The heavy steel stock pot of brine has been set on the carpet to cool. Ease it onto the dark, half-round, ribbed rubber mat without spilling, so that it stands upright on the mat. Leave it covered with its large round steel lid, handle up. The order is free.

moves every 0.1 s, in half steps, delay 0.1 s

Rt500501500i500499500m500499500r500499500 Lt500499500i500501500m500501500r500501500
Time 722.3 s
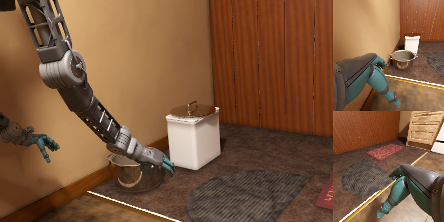C516 R482652592503584555599503489097t515488623i521606624m504606625r487607622e429541520 L367651653549587508492514401096t515512623i521394624m504394625r487393622e300541593

R503492501499502503500t500512501i500488501m500488500r500488500 L499496498497502499500t500489501i500512501m500512500r500512500
R508480503498506505500t500511501i500486501 L498488494494504496500t500488501i500514501r500512500
R516464507499512509500t500514501i500487501m500488500r500489500 L496476489489506494500t500486501i500513500m500512500r500512500
R521452511499516513500t500513500i500488500m500488500r500488500 L495466487484510491500t500487500i500512500m500512500r500512500
R527442513498518516500t500512500i500489500m500488500r500488500 L495462482481512490500t500488500i500512500m500512500r500512500
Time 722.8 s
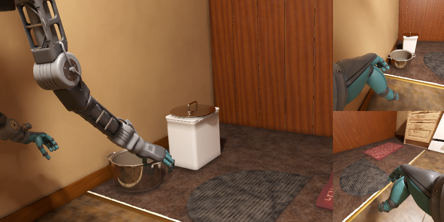C516 R485646593502584554598509481071t515504625i521588626m504591625r488591622e425542516 L366647651553585499487507401070t515496625i521412625m504409625r488409622e294539591

R532430516496520519500t500512500i500490500m500488500r500488500e523498465 L498450477476514492500t500495500i500505500m500511500r500511500
R537418518496524523500t500501500i500500499m500496500r500494500e554492462 L501436470470516494500t500496500i500504500m500505500r500505500
R541410516495526526500t500509499i500495499m500498499r500494500e559490475 L502424461465514498500t500496500m500503500r500503500e494490408
R540408519496528527500t500503500i500495500m500495500r500495500e542490497 L496420461464512506500e484484436
R535408525497528527500t500504500m500495500e529494514 L491418465465506514500t500496500i500503500m500503500e468480463
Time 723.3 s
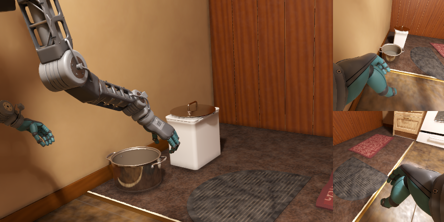C516 R495624597497586551588527460047t515517624i521577625m504580625r488578622e434541509 L366630641553580470476481405052t515487624i521420625m504420625r488420622e287536575

R536408527497528525500t500501500m500496500 L491416465469500519500t499500500i500501500m500501500e465480477
R542408520495528526500t501512498i500494499 L496418461470494522500t499500500e472482477
R545406517495528526500t500500501i500500499m500499500 L500420457473488523500t500501500i500499500e483486479
R544406519495528526500t500499500i500501500 L500426461475482525500e485488484
R540408521495528526500 L497430465479478523500e489490487
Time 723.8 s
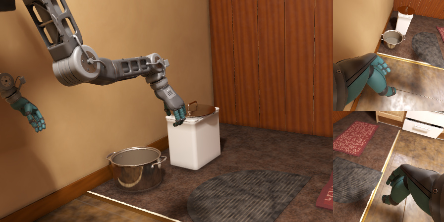C516 R505600602490586550567543439040t515520625i521574625m504576625r488576622e441539519 L363609631540579454490454412050t515486624i521421625m504421625r488420622e281531569

R540408521495528526500t500498500 L496434467482476524500e491492493
R540408521495528526500e556468556 L500438466483474524500e494496496
R542408520495528526500e563462551 L500442468486472520500e494498502
R541412518494526524500e556458556 L499446470488472520500e502502495
R534422517495524521500e542460554 L497454475489474517500e506502498
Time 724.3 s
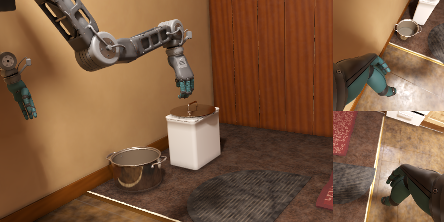C516 R515576607483585550538552424043t515518624i521575625m504575625r488576622e455530533 L362593623535581453521444420050t515486624i521421625m504421625r488420622e279530567

R528436513496520519500 L497464480491478514500e501502508
R521454509499514513500 L499476485494484511500e498502511
R513470506498508507500 L499484492496490506500e502502506
R505486502499504503500 L500492496
hold
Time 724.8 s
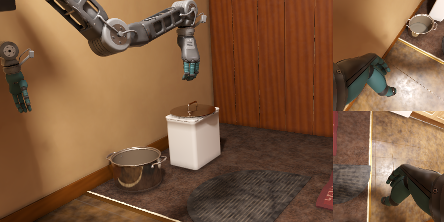C516 R520565610480584551523554419043t515518624i521575625m504575625r488576622e460524541 L361586620535581454536443426050t515486624i521421625m504421625r488420622e280530568

R500500500 L500500500500500500500
L500500500
hold
B502500501
B507500504
B514500508
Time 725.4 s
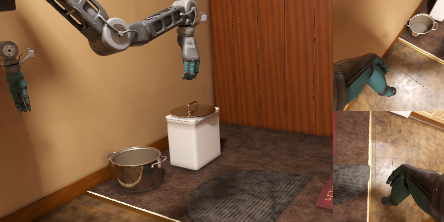C516 R520565611480584551524554419043t515518624i521575625m504575625r488576622e461524542 L361586620535581454536443427050t515486624i521421625m504421625r488420622e280530569

B521500513
B528499517
B534499520
B540499524
B546498527
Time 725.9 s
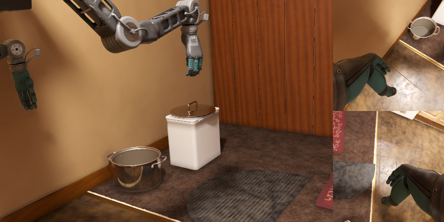C516 R525565633477584549529554421043t515518624i521575625m504575625r488576622e470524561 L366586632538581456541443429050t515486624i521421625m504421625r488420622e288530575

B551496530
B556494533
B561493536
B565491538
B568489540
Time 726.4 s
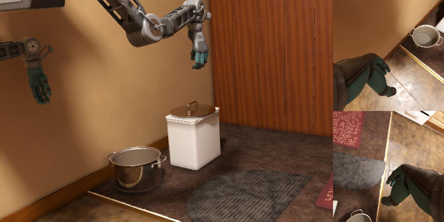C516 R532565675471584546538554425043t515518624i521575625m504575625r488576622e487524596 L375586655543581461549443435050t515486624i521421625m504421625r488420622e305530589

B570486541
B572484542
B573481543
B573479544
B572477544
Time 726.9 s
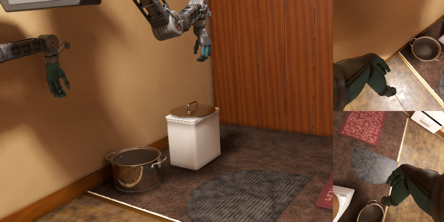C516 R540565727464584541549554432043t515518624i521575625m504575625r488576622e507524642 L387586682549581468559443443050t515486624i521421625m504421625r488420622e328530606

B570474543
B568472542
B565472541
B562471540
B557471538
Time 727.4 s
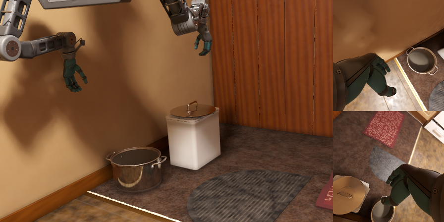C516 R544565775459584535559554440043t515518624i521575625m504575625r488576622e524524686 L399586708553581476567443452050t515486624i521421625m504421625r488420622e352530624

B553471535
B548472532
B543474530
B537476527
B532478523
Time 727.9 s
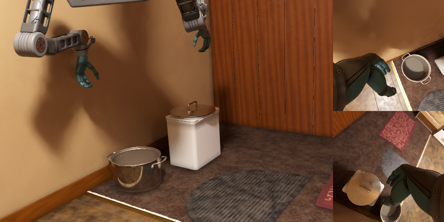C516 R545565809455584530565554447043t515518624i521575625m504575625r488576622e535524718 L409586726555581482572443460050t515486624i521421625m504421625r488420622e372530636

B527481519
B521485515
B515488512
B510492508
hold
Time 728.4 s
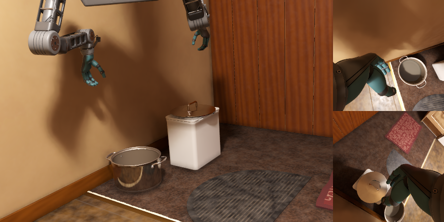C516 R545565823453584528568554451043t515518624i521575625m504575625r488576622e540524732 L414586733556581485574443464050t515486624i521421625m504421625r488420622e381530642

hold
hold
hold
hold
hold
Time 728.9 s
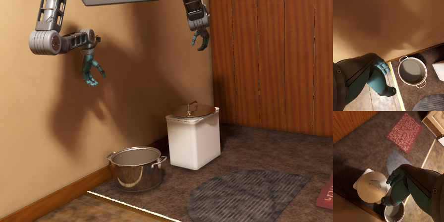C516 R544565823453584528568554451043t515518624i521575625m504575625r488576622e540524733 L414586733556581485574443464050t515486624i521421625m504421625r488420622e381530642

hold
hold
R500502500 L500502500
R500506500e500506500 L500506500e500506500
R500514500e500516500 L500514500e500516500
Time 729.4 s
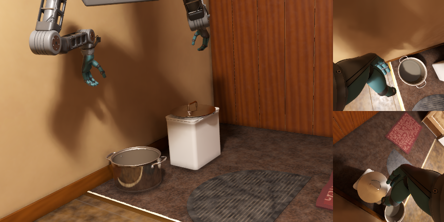C516 R545566823453584528568554451043t515518624i521575625m504575625r488576622e540524733 L414587733556581485574443464050t515486624i521421625m504421625r488420622e381531642

R500524500e500526500 L500524500e500526500
R500534500e500534500 L500534500e500534500
R500542500e500540500 L500542500e500540500
R500550500e499544498 L500550500e500544500
R500554500e499546498 L500554500e502544499
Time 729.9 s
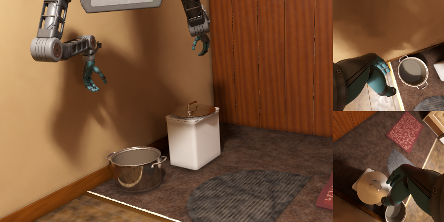C516 R545575823453584528568554451043t515518624i521575625m504575625r488576622e540533733 L414597733556581485574443464050t515486624i521421625m504421625r488420622e381540642

R500550500e499546498 L500550500e502544499
R500544500e500544500 L500544500e500544500
R500542500e500544500 L500542500e500544500
R500542500e500544500 L500544500e500544500
R500544500e500544500 L500544500e500544500
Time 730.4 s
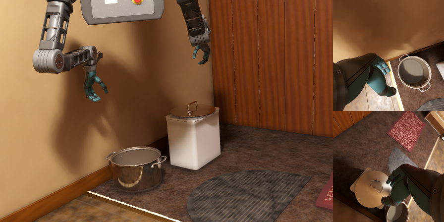C516 R545588823453584528568554451043t515518624i521575625m504575625r488576622e540545732 L414609733556581485574443464050t515486624i521421625m504421625r488420622e381551642

R500542500e500544500 L500542500e500544500
R500544500e500544500 L500542500e500544500
R500542500e500544500 L500542500e500544500
R500544500e500544500 L500544500e500544500
R500544500e500544500 L500546500e500544500
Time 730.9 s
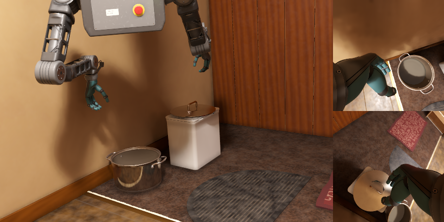C516 R545599823453584528568554451043t515518624i521575625m504575625r488576622e540556732 L414620733556581485574443464050t515486624i521421625m504421625r488420622e381563642

R500544500e500544500 L500544500e500544500
R500544500e500544500 L500544500e500544500
R500544500e500544500 L500544500e500544500
R500542500e500544500 L500542500e500544500
R500542500e500544500 L500540500e500544500
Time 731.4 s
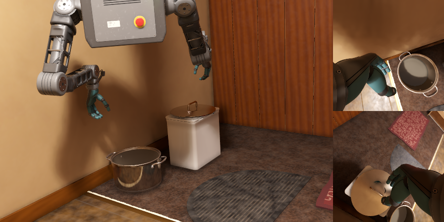C516 R545611823453584528568554451043t515518624i521575625m504575625r488576622e540568732 L414632733556581485574443464050t515486624i521421625m504421625r488420622e381574643

R500544500e500544500 L500544500e500544500
R500544500e500544500 L500544500e500544500
R500542500e500544500 L500544500e500544500
R500544500e500544500 L500544500e500544500
R500544500e500544500 L500544500e500544500
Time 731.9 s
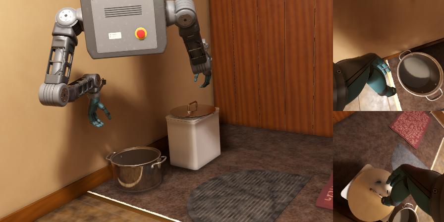C516 R545622823453584528568554451043t515518624i521575625m504575625r488576622e540579732 L414643733556581485574443464050t515486624i521421625m504421625r488420622e381586643

R500544500e500544500 L500542500e500544500
R500540500e500544500 L500540500e500544500
R500534500e501542502 L500536500e497544499
R500526500e501536502 L500528500e497536499
R500518500e501522502 L500516500e500524500
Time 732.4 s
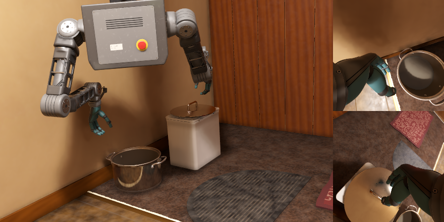C516 R544632823453584528568554451043t515518624i521575625m504575625r488576622e540590733 L414653733556581485574443464050t515486624i521421625m504421625r488420622e381597642

L500508500
hold
L500502500
hold
hold
R492512501500502500500t500504500i500496500m500496500r500496500
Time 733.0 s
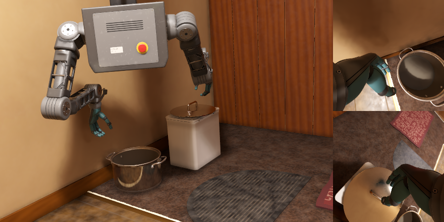C516 R544632823453584528568554451043t515518624i521575625m504575625r488576622e540591733 L414654733556581485574443464050t515486624i521421625m504421625r488420622e381598642

R482526505t500508499m500498500
R471542507500504500500t500504500m500497500e496502501
R463550510500506500500t501510498i500495499m500497499e497500503
R463554510498506501500t500499500i500499500m499500500e492496507
R465554514499504503500i500501500m500499500e494492511
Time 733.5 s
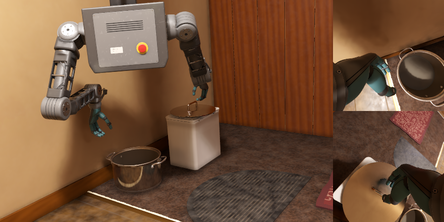C516 R537643825454584529566554448028t516527623i521569625m504571625r488572622e538591734 L414654733556581485574443464050t515486624i521421625m504421625r488420622e381598642

R473548513m500500501e494490513
R481536512t500502500i500496500m500496500r500495500
R486524508t500503500i500496500m500495500
R493514505t500504500i500496500m500495500r500494500
R499506503i500496500m500495500r500494500
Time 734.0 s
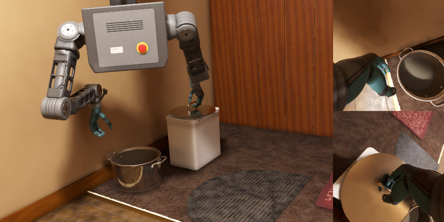C516 R532652828454584530565555447026t515526624i521567625m504567625r488567622e536589736 L413654733556581485574443464050t515486624i521421625m504421625r488420622e381598642

Rt500503500i500496500m500495500r500494500
R500500500i500496500m500495500r500494500
Rt500503500i500496500m500495500r500494500
R498502501t500503500i500496500m500495500r500494500
Rt500503500i500496500m500495500r500494500
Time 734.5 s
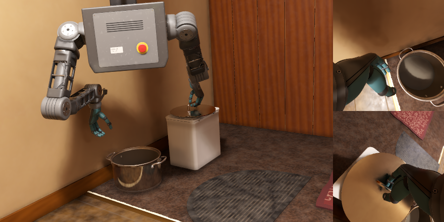C516 R532652828454584530565555447015t515530624i521561625m504559625r487558622e536589737 L414654733556581485574443464050t515486624i521421625m504421625r488420622e381598642

Rt500498500i500496500m500495500r500500499
R498500501i500496500m500495500r500501499
Ri500495500m500495500
Ri500495500m500496500
Ri500495500m500499499
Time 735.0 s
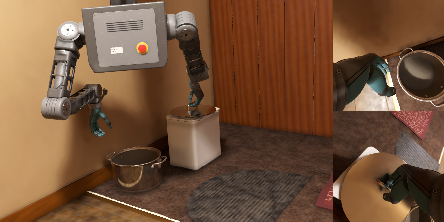C516 R532652828454584530565555447011t515528624i521554626m504553626r487559622e536589737 L414654733556581485574443464050t515486624i521421625m504421625r488420622e381598642

Rt500505500i500498499m500498499
Rt501515497i499494497m501496498r500498499
Rt502525491i499488493m501492496r501496499
Rt503528488i499485492m501491495r501496499
Rt503521490i499486493r501496499
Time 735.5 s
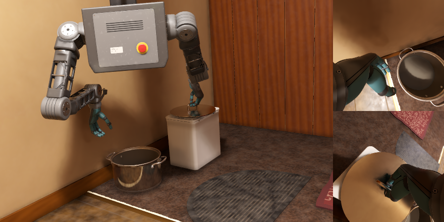C516 R532652828454584530565555447000t516543621i522551624m504548624r488556621e536589737 L413654733556581485574443464050t515486624i521421625m504421625r488420622e381598642

R503488501t503519491i498485494m500493497
R503476501r500497499e512500498
R497454499t503519491i499482492e524498495
R491430493t504520490i500480491m501493497e522502491
R468432472500498500500t504521490e508516476
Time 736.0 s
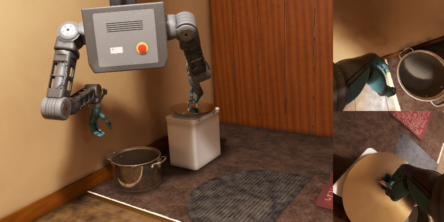C516 R531644827454584530565555447000t515543621i520551625m503547624r488554621e539589735 L414654733556581485574443464050t515486624i521421625m504421625r488420622e381598642

R439456448500494500500e493534460
R415482430500492500500t504522490e483542451
R409492426500492500500i497482492m501494498e495534453
R412496427498492501500m501491496e498526456
R415498430498492501500t504522489i497480491e490526459
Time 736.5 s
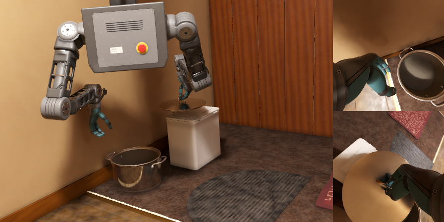C516 R511638811453584528568555452000t515543621i522550625m505546625r488554621e538598724 L413654733556581485574443464050t515486624i521421625m504421625r488420622e381598642

R416498432500492500500t503523488e495522465
R411498430500492500500t502524488e497516469
R412498427498492501500r500499500e494514472
R412498427498492501500i497479489e494510479
R412500429498492501500e488512479
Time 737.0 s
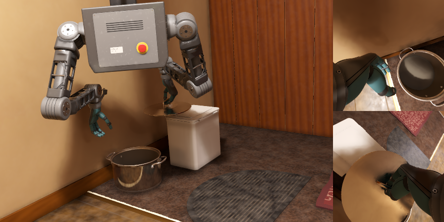C516 R488638792451584524572554456000t516542622i521550626m507545625r488554621e536602715 L413654733556581485574443464050t515486624i521421625m504421625r488420622e381598642

R413502431498492501500e475514475
R414514433499492503500t503524488i497480490r500498499e468516472
R416528434500492500500
R422548436500492500500
R428560440500492500500r500499500
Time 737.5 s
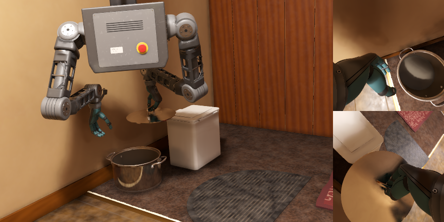C516 R465644775449584521574555461000t516542622i521550625m507545625r488554621e528606708 L413654733556581485574443464050t515486624i521421625m504421625r488420622e381598642

R434570446498492501500
R437574449498492501500
R444578455500492500500
R450578459500492500500i498479489r500498500
R462574468
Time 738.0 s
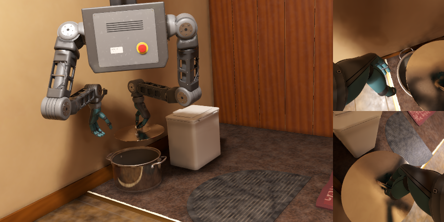C516 R450665762448584517577554467000t516542622i521550625m507545625r488554622e520608701 L413654733556581485574443464050t515486624i521421625m504421625r488420622e381598642

R474568478
R487558488r500497499
R494546496
R497532499
R498518501i498479489
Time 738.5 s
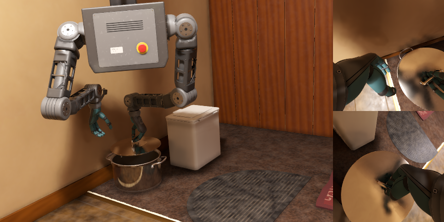C516 R445679758448584516577554467000t516542622i521550625m507545625r487553622e515608700 L414654733556581485574443464050t515486624i521421625m504421625r488420622e381598642

R500508500
hold
hold
hold
R499506503r500499500
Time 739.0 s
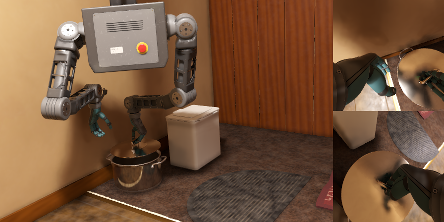C516 R445681758448584516577554467000t516542622i521550625m507545625r487553622e515608700 L414654733556581485574443464050t515486624i521421625m504421625r488420622e381598642

R497514503
R495520504
R494522502r500498499
R494524502e495496515
R496524501500498500500e499496520
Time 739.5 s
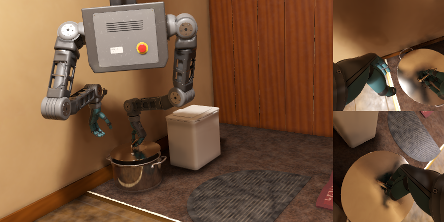C516 R444686759448584516577554467000t516542622i521550625m507545625r487553622e513608701 L414654733556581485574443464050t515486624i521421625m504421625r488420622e381598642

R499524503e501496519
R501524502i497478489r501499500e499496515
R500520500e501496515
R500516500e501496515
R501510502i496479489r500498499e503496514
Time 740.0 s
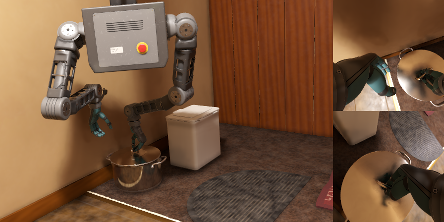C516 R444692759448584516577554468000t516542622i522550625m507545624r488552622e513606706 L414654733556581485574443464050t515486624i521421625m504421625r488420622e381598642

Re504498511
R502502499i496480490r501495498
R502502499r501496498
hold
Rr499500500
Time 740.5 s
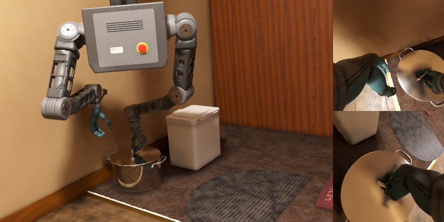C516 R444693759448584516577554468000t516542622i522549625m507544624r488548620e513606707 L413654733556581485574443464050t515486624i521421625m504421625r488420622e381598642

R502502499t502518492i497485493m498494496r500501501
R502500499t500506498i499495498m499498499 L503506507
Rt500499500i500501500m501501500r501501500 L505512513
R502498499t500497500i501505501m502503500r500503499 L510516520498500501500
R502496499t500495500i500505500m502505500r500505499 L511522524
Rt499484502i501515501m502516501r500515501 L514528535499500503500e501520542
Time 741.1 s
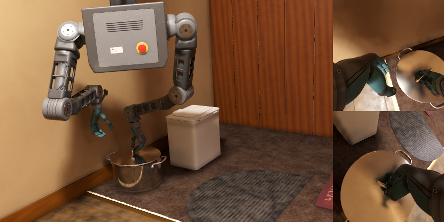C516 R444693759448584516578554468000t518540622i523553626m507547624r488552620e513606707 L415657737556581484574442465050t515486624i521421625m504421625r488420622e383600647

R501496502t498486502i500513500m500515500r500512501 L516536541497500503500e483520556
R501492502i500512500m498515501r500510501 L516538547497500503500e487522561
R503486501501500502500i499505499m497509500r499507501 L514540548497500503500
R509480496505500507500i498502499m497506500 L519540548
R521472492509498512500t499496501i498503500m498506500r500506500 L522542545499500503500e510516558
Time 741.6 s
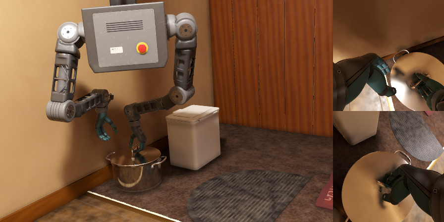C516 R444691759447583516577555468026t516526624i522568626m506566625r488567622e517607706 L418666747554583482575444466050t515486624i521421625m504421625r488420622e383606661

R539452485512498515500t499493501i499506500m499508500r500507500 L522542545497500503500e497512563
R554436479514500518500i500506500m499506500 L515540545497500503500e486508570
R570434471512500515500e595504425 L515536545e496508562
R582448464509502507500e569502402 L516534541499500503500e508508553
R591476458503502497500e539500395 L515532533e506504549
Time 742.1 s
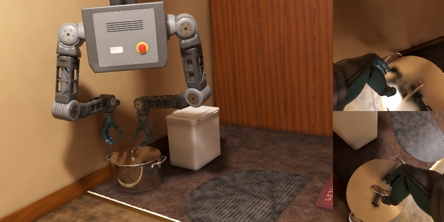C516 R457677755437574524570567475040t515520625i521574625m504574625r488574622e537608689 L423676759552583480576445467050t515486624i521421625m504421625r488420622e383609677

R595504457498504488500e519496405 L511526528499500503500e495500549
R588528462492504484500e516494436 L505520524e497500537
R576540469489504483500 L502514523498500501500
R559536479490504485500 L505512518
R540526487494502490500 L506508510
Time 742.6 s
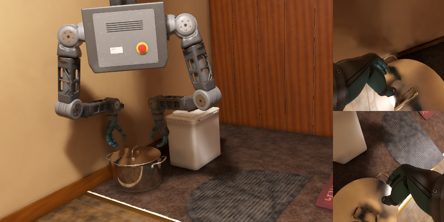C516 R479681744447582522576558470040t514520625i521574625m504574625r488575622e543607674 L426682766551584479577445468050t515486624i521421625m504421625r488420622e384609686

R518514491 L503506503
R502506495499500498500
L497500499
hold
hold
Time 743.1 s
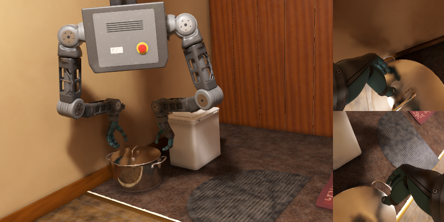C516 R483683743449584521577555468040t514520625i521574625m504574625r488575622e543607674 L426683766551584479577445468050t515486624i521421625m504421625r488420622e384609687

hold
Lt505498500i500496500m500499500
Lt530482498i501481498m500488502r500496500
Lt550460486i503458490m500464500r499485500
Lt548440469i505447476m500444489r497460494
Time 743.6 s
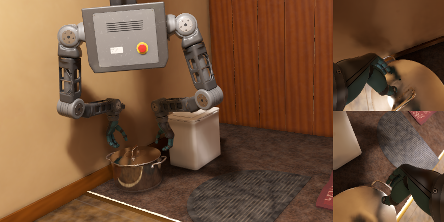C516 R483683743450584521578555468040t514520625i521574625m504574625r488575622e543607674 L426683766551584479577445468051t534477625i521408625m504413627r487418622e384609687

Lt519433456i504459475m500443477r496447482
Lt489445461i503479483m500463477r497460481
Lt486471478i501491492r498481487
Lt493491492i501500500m500496496
Lt500500501i499517511m501509507r500503502
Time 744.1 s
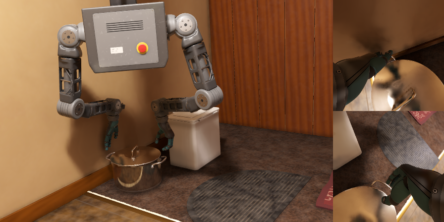C516 R483683743449584521577555468040t514520625i521574625m504574625r488575622e543607674 L426683767551584479577445468031t560399575i527357598m504349604r483362604e384609687

Lt503502502i497542514m501534516r501520510
Lt503504504i497550504m501555511r503542510
Lt501503503i498540495m500549500r503549500
Lt501502502i499520494m500530494r502538492
Lt502502501i500508497
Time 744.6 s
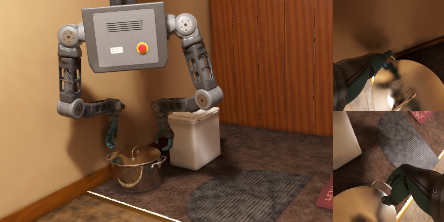C516 R483683743450584521577555468040t514520625i521574625m504574625r488575622e543607674 L426683767551584479577445468000t562402579i523415607m505406615r486411611e384609687

Lm500507497
hold
Rt505502500i500504500m500501501
Rt530516497i501519499m500513503r500505501
Rt549537485i503541493m500538501r498525501
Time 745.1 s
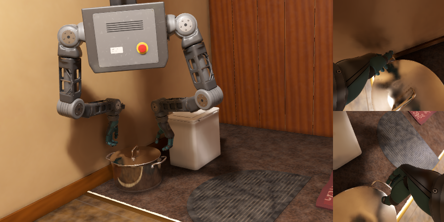C516 R483683743450584521577555468041t518521625i521577625m504575626r488575622e543607674 L426683767551584479577445468000t565404580i523419605m505416611r487422606e384609687

Rt547556468i505557478m500556491r497545494
Rt519563457i504543478m501558479r496556480
Rt492552461i502523483m501535482r497543477
Rt484530478i501508493m500516488
Rt491510492i500500499m500503497
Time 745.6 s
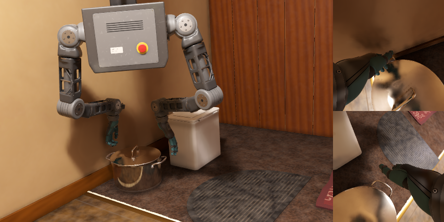C516 R483683743450584521577555468029t564598577i526638603m505645610r483639604e543607674 L426683767551584479577445468000t565404580i523419605m505416611r487422606e384609687

Rt498501501i499484510m500492505r500498502
Rt503496503i498460511m500468512r501479512
Rt504495505i497452503m500450507r503455513
Rt504495504i498461494m500452497r503447502
Rt504496503i499482494r503459493
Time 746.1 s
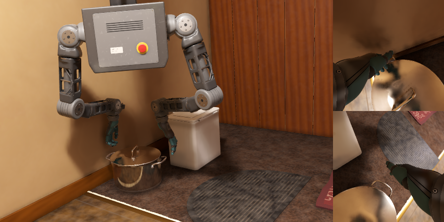C516 R483683743450584521577555468000t561599578i523593611m504605619r485608614e543607674 L426683767551584479577445468000t565404580i523419605m505416611r487422606e384609687

Ri500493496r501480492
Rm500495497
hold
R500508500
R500520500
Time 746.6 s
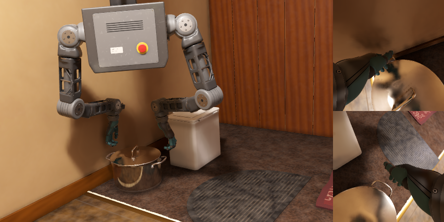C516 R483684743450584521577555468000t564596580i523581605m504584611r487578606e543607674 L426683767551584479577445468000t565404580i523419605m505416611r487422606e384609687

R500536500
R500552500
R500562500
R500564500e485504517
R499564498e482504520
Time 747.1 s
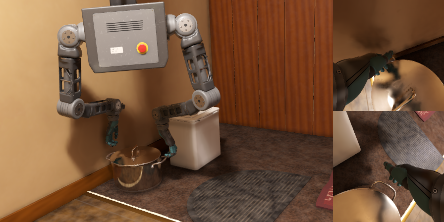C516 R483697743449584521577555468000t564596580i523581605m504584611r487578606e539608677 L426683766551584479577445468000t565404580i523419605m505416611r487422606e384609687

R498564501e477506519
R487556505e468508523
R468538512
R459522516
R463508516
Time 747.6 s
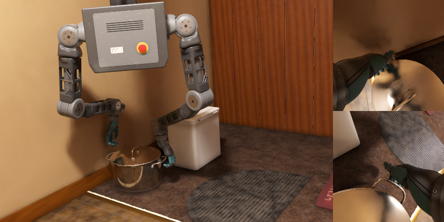C516 R477709745449584521577555468000t564596580i523581605m504584611r487578606e531610683 L426683766551584479577445468000t565404580i523419605m505416611r487422606e384609687

R478502511i499487493m500485492r501486492
R491500504
R498500501i500488492m501486492r501487492
Ri500496497m501496497r500496497
Ri500498498m500497498r500498498
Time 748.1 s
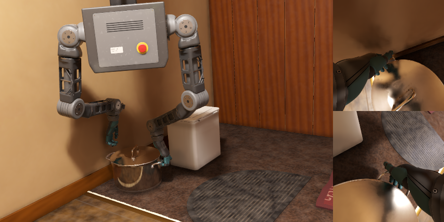C516 R474709746450584521578555468000t564596580i523566597m505567602r488563596e528610685 L426683766551584479577445468000t565404580i523419605m505416611r487422606e384609687

Rt499500500i500497498m500497497r500497498
Ri500497497m500496497r500497497
R501496497t498501499i500496497m500496496r500496497
R499488498t496502499i500496496m500496496r500497497
R504480499t495502499r500497497
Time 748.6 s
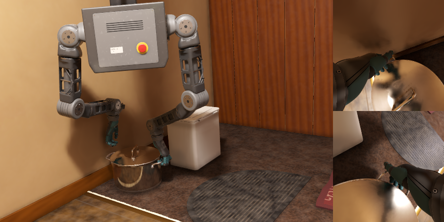C516 R474709746449584521577555468000t562597579i522562593m505562596r488559593e528610684 L426683767551584479577445468000t565404580i523419605m505416611r487422606e384609687

R513474495t503499500i500499498m500500499r500498498
R527472492m500501501r500498497
R541482489i500499498
R553490486e535494486
R562490482r501498496e539492485
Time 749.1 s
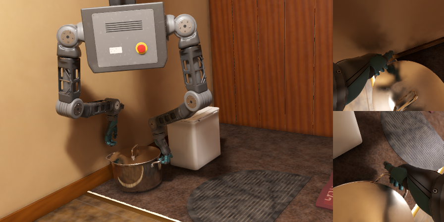C516 R477706745447582522576557469000t565596580i522561593m505562596r487559593e534609680 L425683767550584479577446468000t565404580i523419605m505416611r487422606e384609687

R567490478e540490482
R568490476i500499497e538490481
R567490478r500498496e538490481
R565488479e538490481
R560488483i500499497e535490484
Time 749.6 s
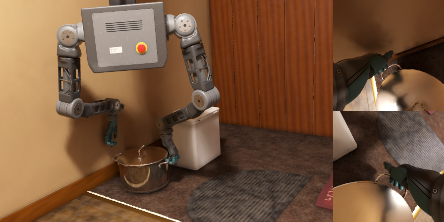C516 R488706740447582522576557469000t565596580i523561592m505562596r488559592e542607675 L425683767550584479577445468000t565404580i523419605m505416611r487422606e384609687

R557488482r500498496e531490486
R552488484i500499497e526490490
R547490488i500499496
R532494494r499498496
R517500500
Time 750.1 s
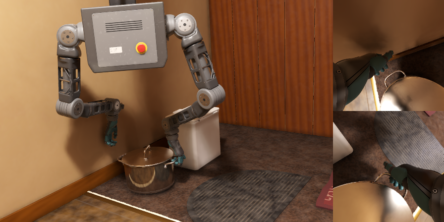C516 R494707738447582522576557469000t565596580i523561591m505562596r488559591e546605673 L425683767550584479577445468000t565404580i523419605m505416611r487422606e384609687

R506504504i499500497
R496510506
R490508508i500500499
Ri500499500r500497499
hold
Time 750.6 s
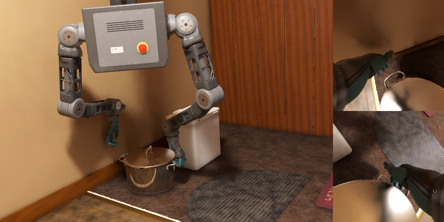C516 R494709738449583522577556469000t565596580i522561589m505562596r487557588e543607675 L426683767551584479577445468000t565404580i523419605m505416611r487422606e384609687

Ri500499501r500499501
Ri500499501
Ri500500501r501500501
Ri500500501
Ri500500501r500500501
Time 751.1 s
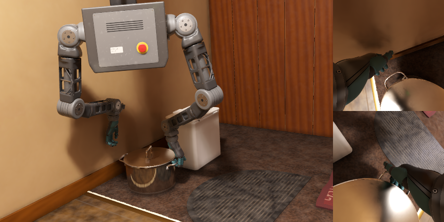C516 R493709738449583521577555468000t565596580i522561591m505562596r488557590e543607675 L426683766551584479577445468000t565404580i523419605m505416611r487422606e384609687

Rr500500501
hold
hold
Rr500501500 L500508500
Ri501500500 L503520497500498500500e496500506
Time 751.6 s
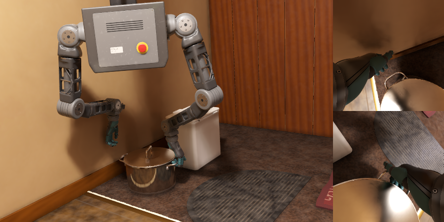C516 R494709738449584521577555468000t565596580i522561591m505562596r488557591e543607675 L426684766551584479577445468000t565404580i523419605m505416611r487422606e385609687

R501500502 L505536496e488498513
L506552493500496500500e495498515
R501500502 L506562493500496500500e508500514
R503500501500498500500 L508564493500496500500e505498519
L507564495e504498526
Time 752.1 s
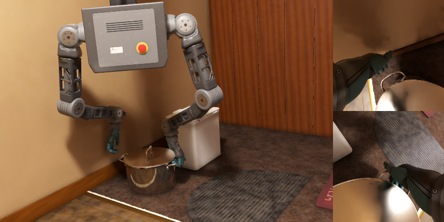C516 R494709738449584521577555469000t565596580i523561591m505562596r488558591e543607675 L428697765551584480578445470000t565404580i523419605m505416611r487422606e384608691

R501500502499498498500 L501564497e512498525
R501500502499498498500 L513554495
R503500501500498500500r500499500 L534536487
L544520485
R502502499498498501500 L537508486i500504498m500504498r500503498
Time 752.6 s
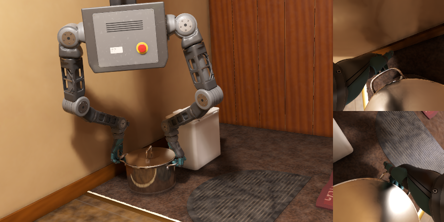C516 R494709739449584520578555470000t565596580i523561591m505562596r488558591e544607676 L434709762551584480578445470000t565404580i523419605m505416611r487422606e390609695

R500502500r500500499 L521502492i499513492m500514492r501513492
R496500501500498500500 L507498497i499513493m500514492r501513492
Li499512492m500513491r501513491
R500500500r500500501 L502500499i500502498m500503498r500502498
Lt499500500i500502498m500503498r500502498
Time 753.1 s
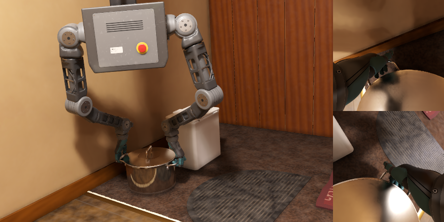C516 R494710739449584519578555471000t565596580i523561591m505562596r488558591e544607676 L436709761551584480578445470000t565404580i522435596m505433601r488437595e392609695

Lt498500500i500503498m500503497r500503498
Lt498499500r500503497
R500496500 L498494501t496498499i500504497m500504496r500503497
R500490500 L500490500t495497499i500503497m500504496r500503497
R502478499 L500480500t496498499i500503497r500503497
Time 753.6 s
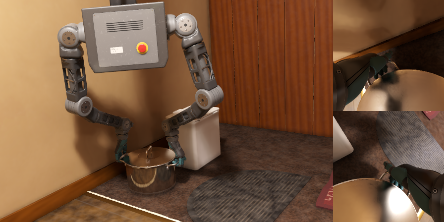C516 R494709739449584519578555471000t565596580i523561591m505562596r488558592e544607676 L437708761551584481578445470000t560402579i522439592m505438596r488441592e392609694

R500464500r500500499 L502466499t504502501i500500499m500500501r500501499
R501444502 L501448502m500499501r500502499e476498483
R501428504i499500500m500498497r500500499 L500428511m500501498r500501500e459494494
R504416509t499500500i499498498m500499498r500498498 L496414517m500501498r500502498e458492501
R502424512t498501500m500498498 L495420521t499500500m500502498e470494501
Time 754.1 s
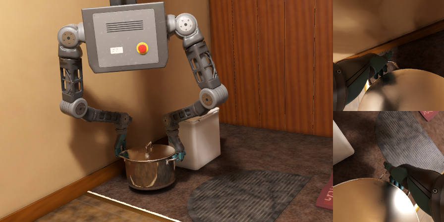C516 R494697737447582520577557471000t564596579i522563593m505561594r488560593e549604671 L437697759553582480577443471000t564404580i522437593m505439594r487440593e384608692

R504444509498502494500t497501500i500497497m500498497 L496440519i500503497m500502497e485496501
R503466503t496502500i500497497m500497496r500497497 L498466511502502506500t497499499i500503497m500503496r501503497e493500505
R501480497496502495500t496502499i500496496m500497496r500496496 L498480505t496498499i500504496m500503496r501504496e498500507
R499488496496502495500t496502499m500497496 L496486506500504506500t495498499m500503496e502500510
Rm500498497r500497497 L496486512t495498499r500503497e504500509
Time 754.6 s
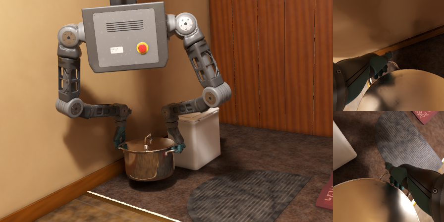C516 R494690737447582520577557469000t559598579i522561591m505557589r488557589e551603670 L436690760552583479577444470000t559402579i522438592m505443589r488442590e382608692

R500490511498502494500t497501499m500498497 Lt496498499m500502497e503500507
Rt497501499i500497497m500498497 L502488521504502505500t497499499i500503497m500502497
R503490507498502494500i500498497m500498497 Li500502497m500502497
Rt498501500i500498497 Li500502497m500502497
Lm500502497
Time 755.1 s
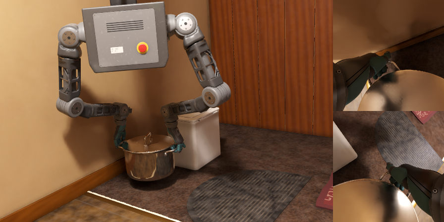C516 R494690738448583522576556469000t555600578i522558587m505556588r488556588e551603669 L437690763552583479576444468000t555400578i522441589m505446585r488443589e382608692

R500490500r500498498 L497490503m500501497r500502498
Ri500498498 Lm500501497
hold
Lt499500500m500501498
Lm500501498
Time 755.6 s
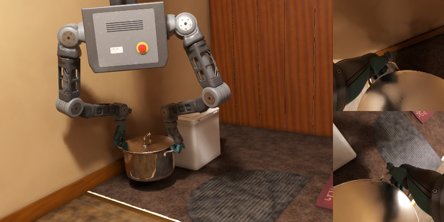C516 R494690738448583522576556469000t554600578i522557586m505556588r487555588e551603669 L437689763552583479576444468000t554400578i522442588m505446582r488443588e382608692

B500500498
Ri500499498 B500500493
Lm500501498r500501499 B500500485
Lr500501499 B500500477
B500500470
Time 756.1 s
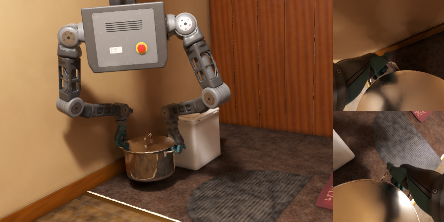C516 R495690736449582524575557466000t554600578i522557585m505556587r487555588e550603666 L440690763551583476575444465000t553400577i522442587m505447581r488443588e383608695

Rr501499498 B501500463
Ri500499498 B501499456
B501499449
B501500443
Rr500499499 B501500438
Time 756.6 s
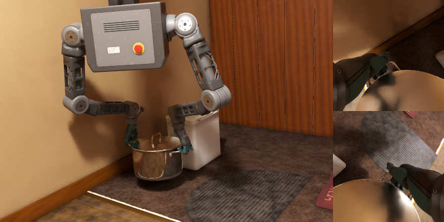C516 R506690730453582532568557454000t554600578i522557584m505555587r488554586e548603652 L455690765547583468568444454000t553400577i522441588m505447580r488444588e388608708

Lr500501499 B501499433
B501499428
Ri500499499 Li500501499 B501499423
B502500420
B502500417
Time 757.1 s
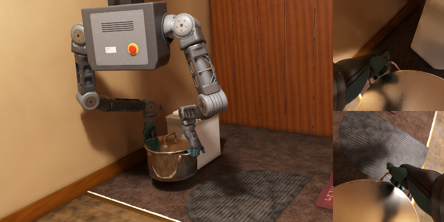C516 R521690717463582543554557438000t554600578i522557583m505555587r488554586e540603630 L481690764537583457553444437000t553400577i522442588m505447580r488445587e400608726

B502499415
Rr500499499 Lm500500499r500501499 B502499413
B502500412
L511488511 B502500412
Ri500499499 Li500501499 B502500413
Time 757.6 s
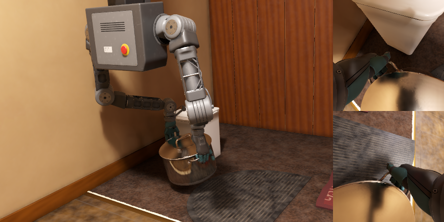C516 R533689699479582553532557424000t554600578i522555582m505555586r488555587e523603608 L510689756523583449531444423000t553400577i522444585m505447579r488443589e420608743

Lm500500499 B502500414
Lr500501498 B501501416
L499488509505500502500t501500500r500500499 B501501418
Rm500500499 B502500421
Ri500499498 B502500425
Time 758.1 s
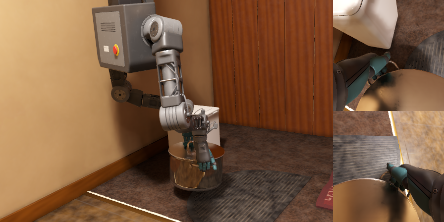C516 R534690676495582557507557418000t554600578i522555582m505555587r488554586e501603594 L529690738505582444507443418000t554400578i522444585m505446579r488444587e443608753

Rm500499499 Lt502500501r500502498 B502501429
B501501434
Rt500499500m500498498 Lt502501501 B501501439
B501500445
Lt502501500 B501500451
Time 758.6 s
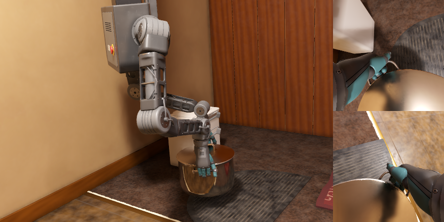C516 R534690660508582556488557418000t554600578i522556582m505555587r488554586e482603588 L543690721492582444487443419000t557401579i522444586m505446579r488445586e462608756

B500501458
B500501465
Lt501500500 B501500472
B501500480
B500500487
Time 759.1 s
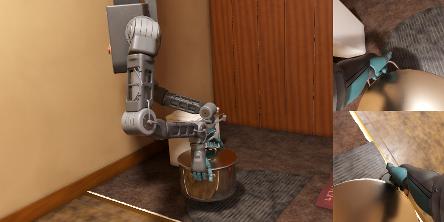C516 R531690652515582554479557420000t554600578i522556582m505555587r488554586e471604586 L548690711485582445478443421000t559402579i522444586m505446579r488445586e472608756

Rm500499497 Lt501500500
hold
Rr500499498
hold
hold
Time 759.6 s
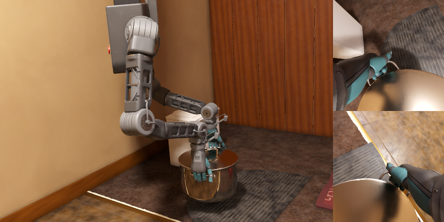C516 R531690651516583554478556420000t554600578i522556582m505555587r488554585e470604586 L548690710485582445477443421000t560402579i522444586m505446579r488445586e473608756

hold
hold
Rt501500500
hold
hold
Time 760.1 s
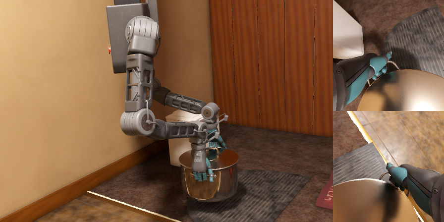C516 R532690651516583554478556420000t555599578i522556582m505555587r488554585e470604586 L549690710485582445477443421000t560402579i522444586m505446579r488445586e473608756

hold
R503486497500500500500 L506486504500500500500
hold
R510488498
R515490499494498502500 L512490508506498498500
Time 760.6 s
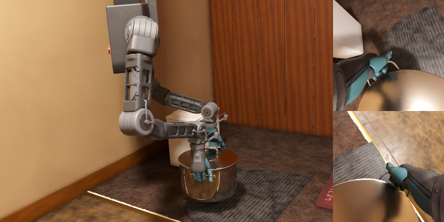C516 R531689651517581556478558422000t555599578i522556582m505555587r488554585e470603585 L549689710485581443478441422000t560402579i522444586m505446579r488445586e473608756

R527488503494494502500 L518490512506496498500
R536490505494492502500 L519490516506492500500
R550490508496488501500 L526488522506488500500
R563490514496484501500 L531488529506484500500
R578488519494480502500 L536488533506482500500
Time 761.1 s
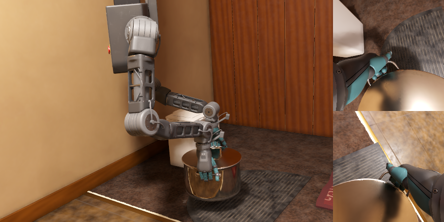C516 R540690653512581557485559420000t555599578i522556582m505555587r488554585e477605589 L553689713489581442484441421000t560402579i522444586m505446579r488445586e474607756

R593488524494478502500e581510537 L540488538506478500500
R601488528496476501500e589506541 L546490540506476500500
R603492529496474500500e591504546 L547494540506476500500
R596498527494476500500e586500550 L545500534506478500500e533496496
R586506523494480500500e579496553 L537508529506480500500e537494503
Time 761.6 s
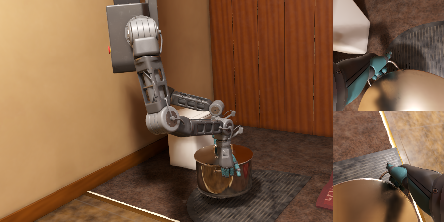C516 R563691660500581558502558419000t555599578i522556582m505555587r488554585e497606599 L563690722501581441501441419000t560402579i522444586m505446579r488445586e480607755

R570514520496484500500e569492551 L528516523506482500500e537494503
R556524517496486500500e558494550 L521526520506486500500e534496493
R541530512494490500500e548494548 L517532515506490500500e533498485
R528534506494494500500e539494545 L513534512506494500500e531498481
R520532503495496498500e528494539 L512532508e531498480
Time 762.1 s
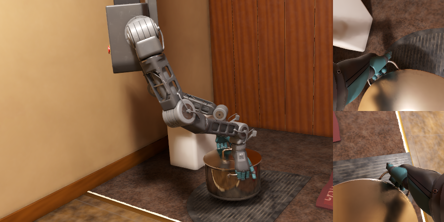C516 R575700665493581558511558419000t555599578i522556582m505556587r488554585e510604610 L568700726508581442510441420000t560402579i522444586m505446579r488445586e487605753

R515528499e521496533 L510528505507498502500e529498480
R509534501t501500500i500499500m500499498r500499500e516496526 L509534501t500501500i500501499m500500501e526498484
R509526501t504499501i500501504m500502503r500501502 L508526499t502501501i500499502m500498505r500499502
R507514502t507497502i500503507m500504505r500503504 L504514500t504502501i500497505m500497512r500498504
R503506501t508496502i500504505r500504504 L499508503t504502501i500496505m500495511r500497504
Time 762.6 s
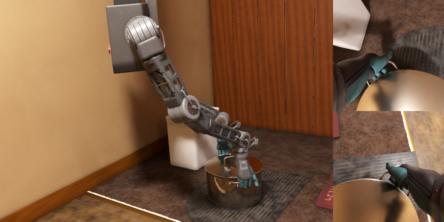C516 R577708665493582557512558419000t561598579i522558588m505558591r488556588e514603617 L569708726509582443510442419000t562403580i522442589m505444588r488444589e493604749

R497508499i500504505m500505506r500504505 L497508503i500496504m500493510r500498503
Rr499502503 Li500498501m500494507
hold
Rm500501501
hold
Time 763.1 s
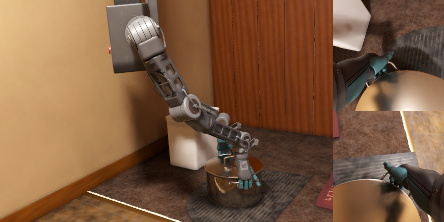C516 R577709665493582556512557418000t565595580i522561591m505562596r487558592e514603618 L569709726508582444511443418000t564404580i522439591m505438596r488442591e493604748

hold
hold
L498500501
Ri500516512m500518513r500516512 Li501484512m500482513r499483512
R499498498 L501500502
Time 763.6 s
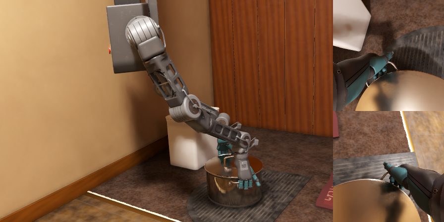C516 R577709665493583556512556418000t565595580i522564595m505565600r487561595e514603618 L569709726508583444511444418000t564404580i522436595m505434600r488439595e493604748

R501498497 Lr499486509
R500500496i501508503m500509504r500508504 L500498504i500492503m500492504r499492504
R500500496 Lm500495502
R500500496 L498500505
R502498489 L498500511i500499501
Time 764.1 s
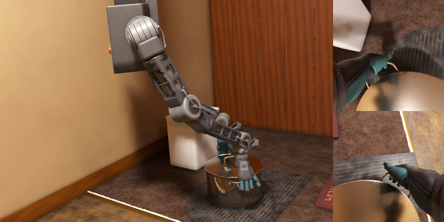C516 R577709664493583556512556418000t565595580i523580604m505584611r487578606e514603617 L569709727508583444511444418000t564404580i523420604m505416611r486422605e493604749

R504498477 L498500522
R505490462 L495488536
R504474449 L489472549
R498448449 L485450549
R490424468 L484424530
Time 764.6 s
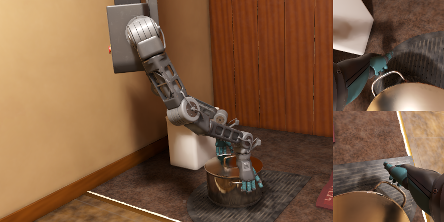C516 R577703654493583556512556418000t565595580i523581604m505584611r487578606e510604606 L567703737508583444511444418000t564404580i523419605m505416611r486422605e487605756

R488408485e474498433 L485408512e447500551
R488402492 L487402505e453496546
R489406494501500502500 L489406504e463494538
R489416494 L491416504e471494531
R492436495 L490436502e481494522
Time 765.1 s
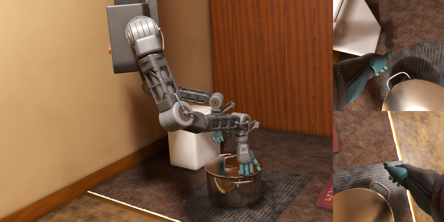C516 R574680651493583556512556418000t565595580i523581604m505584611r487578606e504603592 L563680739508583444511444418000t564404580i523419605m505416611r486422605e476604767

R494458496 L492456501
R497476499 L496476501
L501490502
hold
R500500500
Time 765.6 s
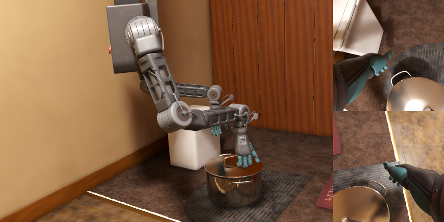C516 R573674651493583556512556418000t565595580i523581604m505584611r487578606e503602589 L562673739508583444511444418000t564404580i523419605m505416611r486422605e474603769

hold
hold
hold
hold
hold
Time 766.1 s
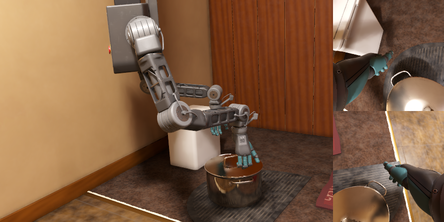C516 R573674650493583556512557418000t565595580i523581604m505584611r487578606e503602589 L562674739508583444511444418000t564404580i523419605m505416611r486422605e474603769

hold
hold
hold
hold
hold
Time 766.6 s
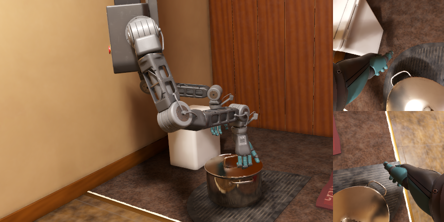C516 R573674650493583556512556418000t565595580i523581604m505584611r487578606e503602589 L562674739508583444511444418000t564404580i523419605m505416611r486422605e474603769

hold
hold
hold
hold
hold
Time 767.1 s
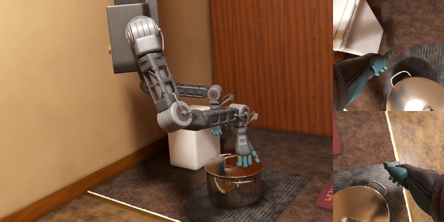C516 R573674650493583556512557418000t565595580i523581604m505584611r487578606e503602589 L562674739508583444511444418000t564404580i523419605m505416611r486422605e474603769

done
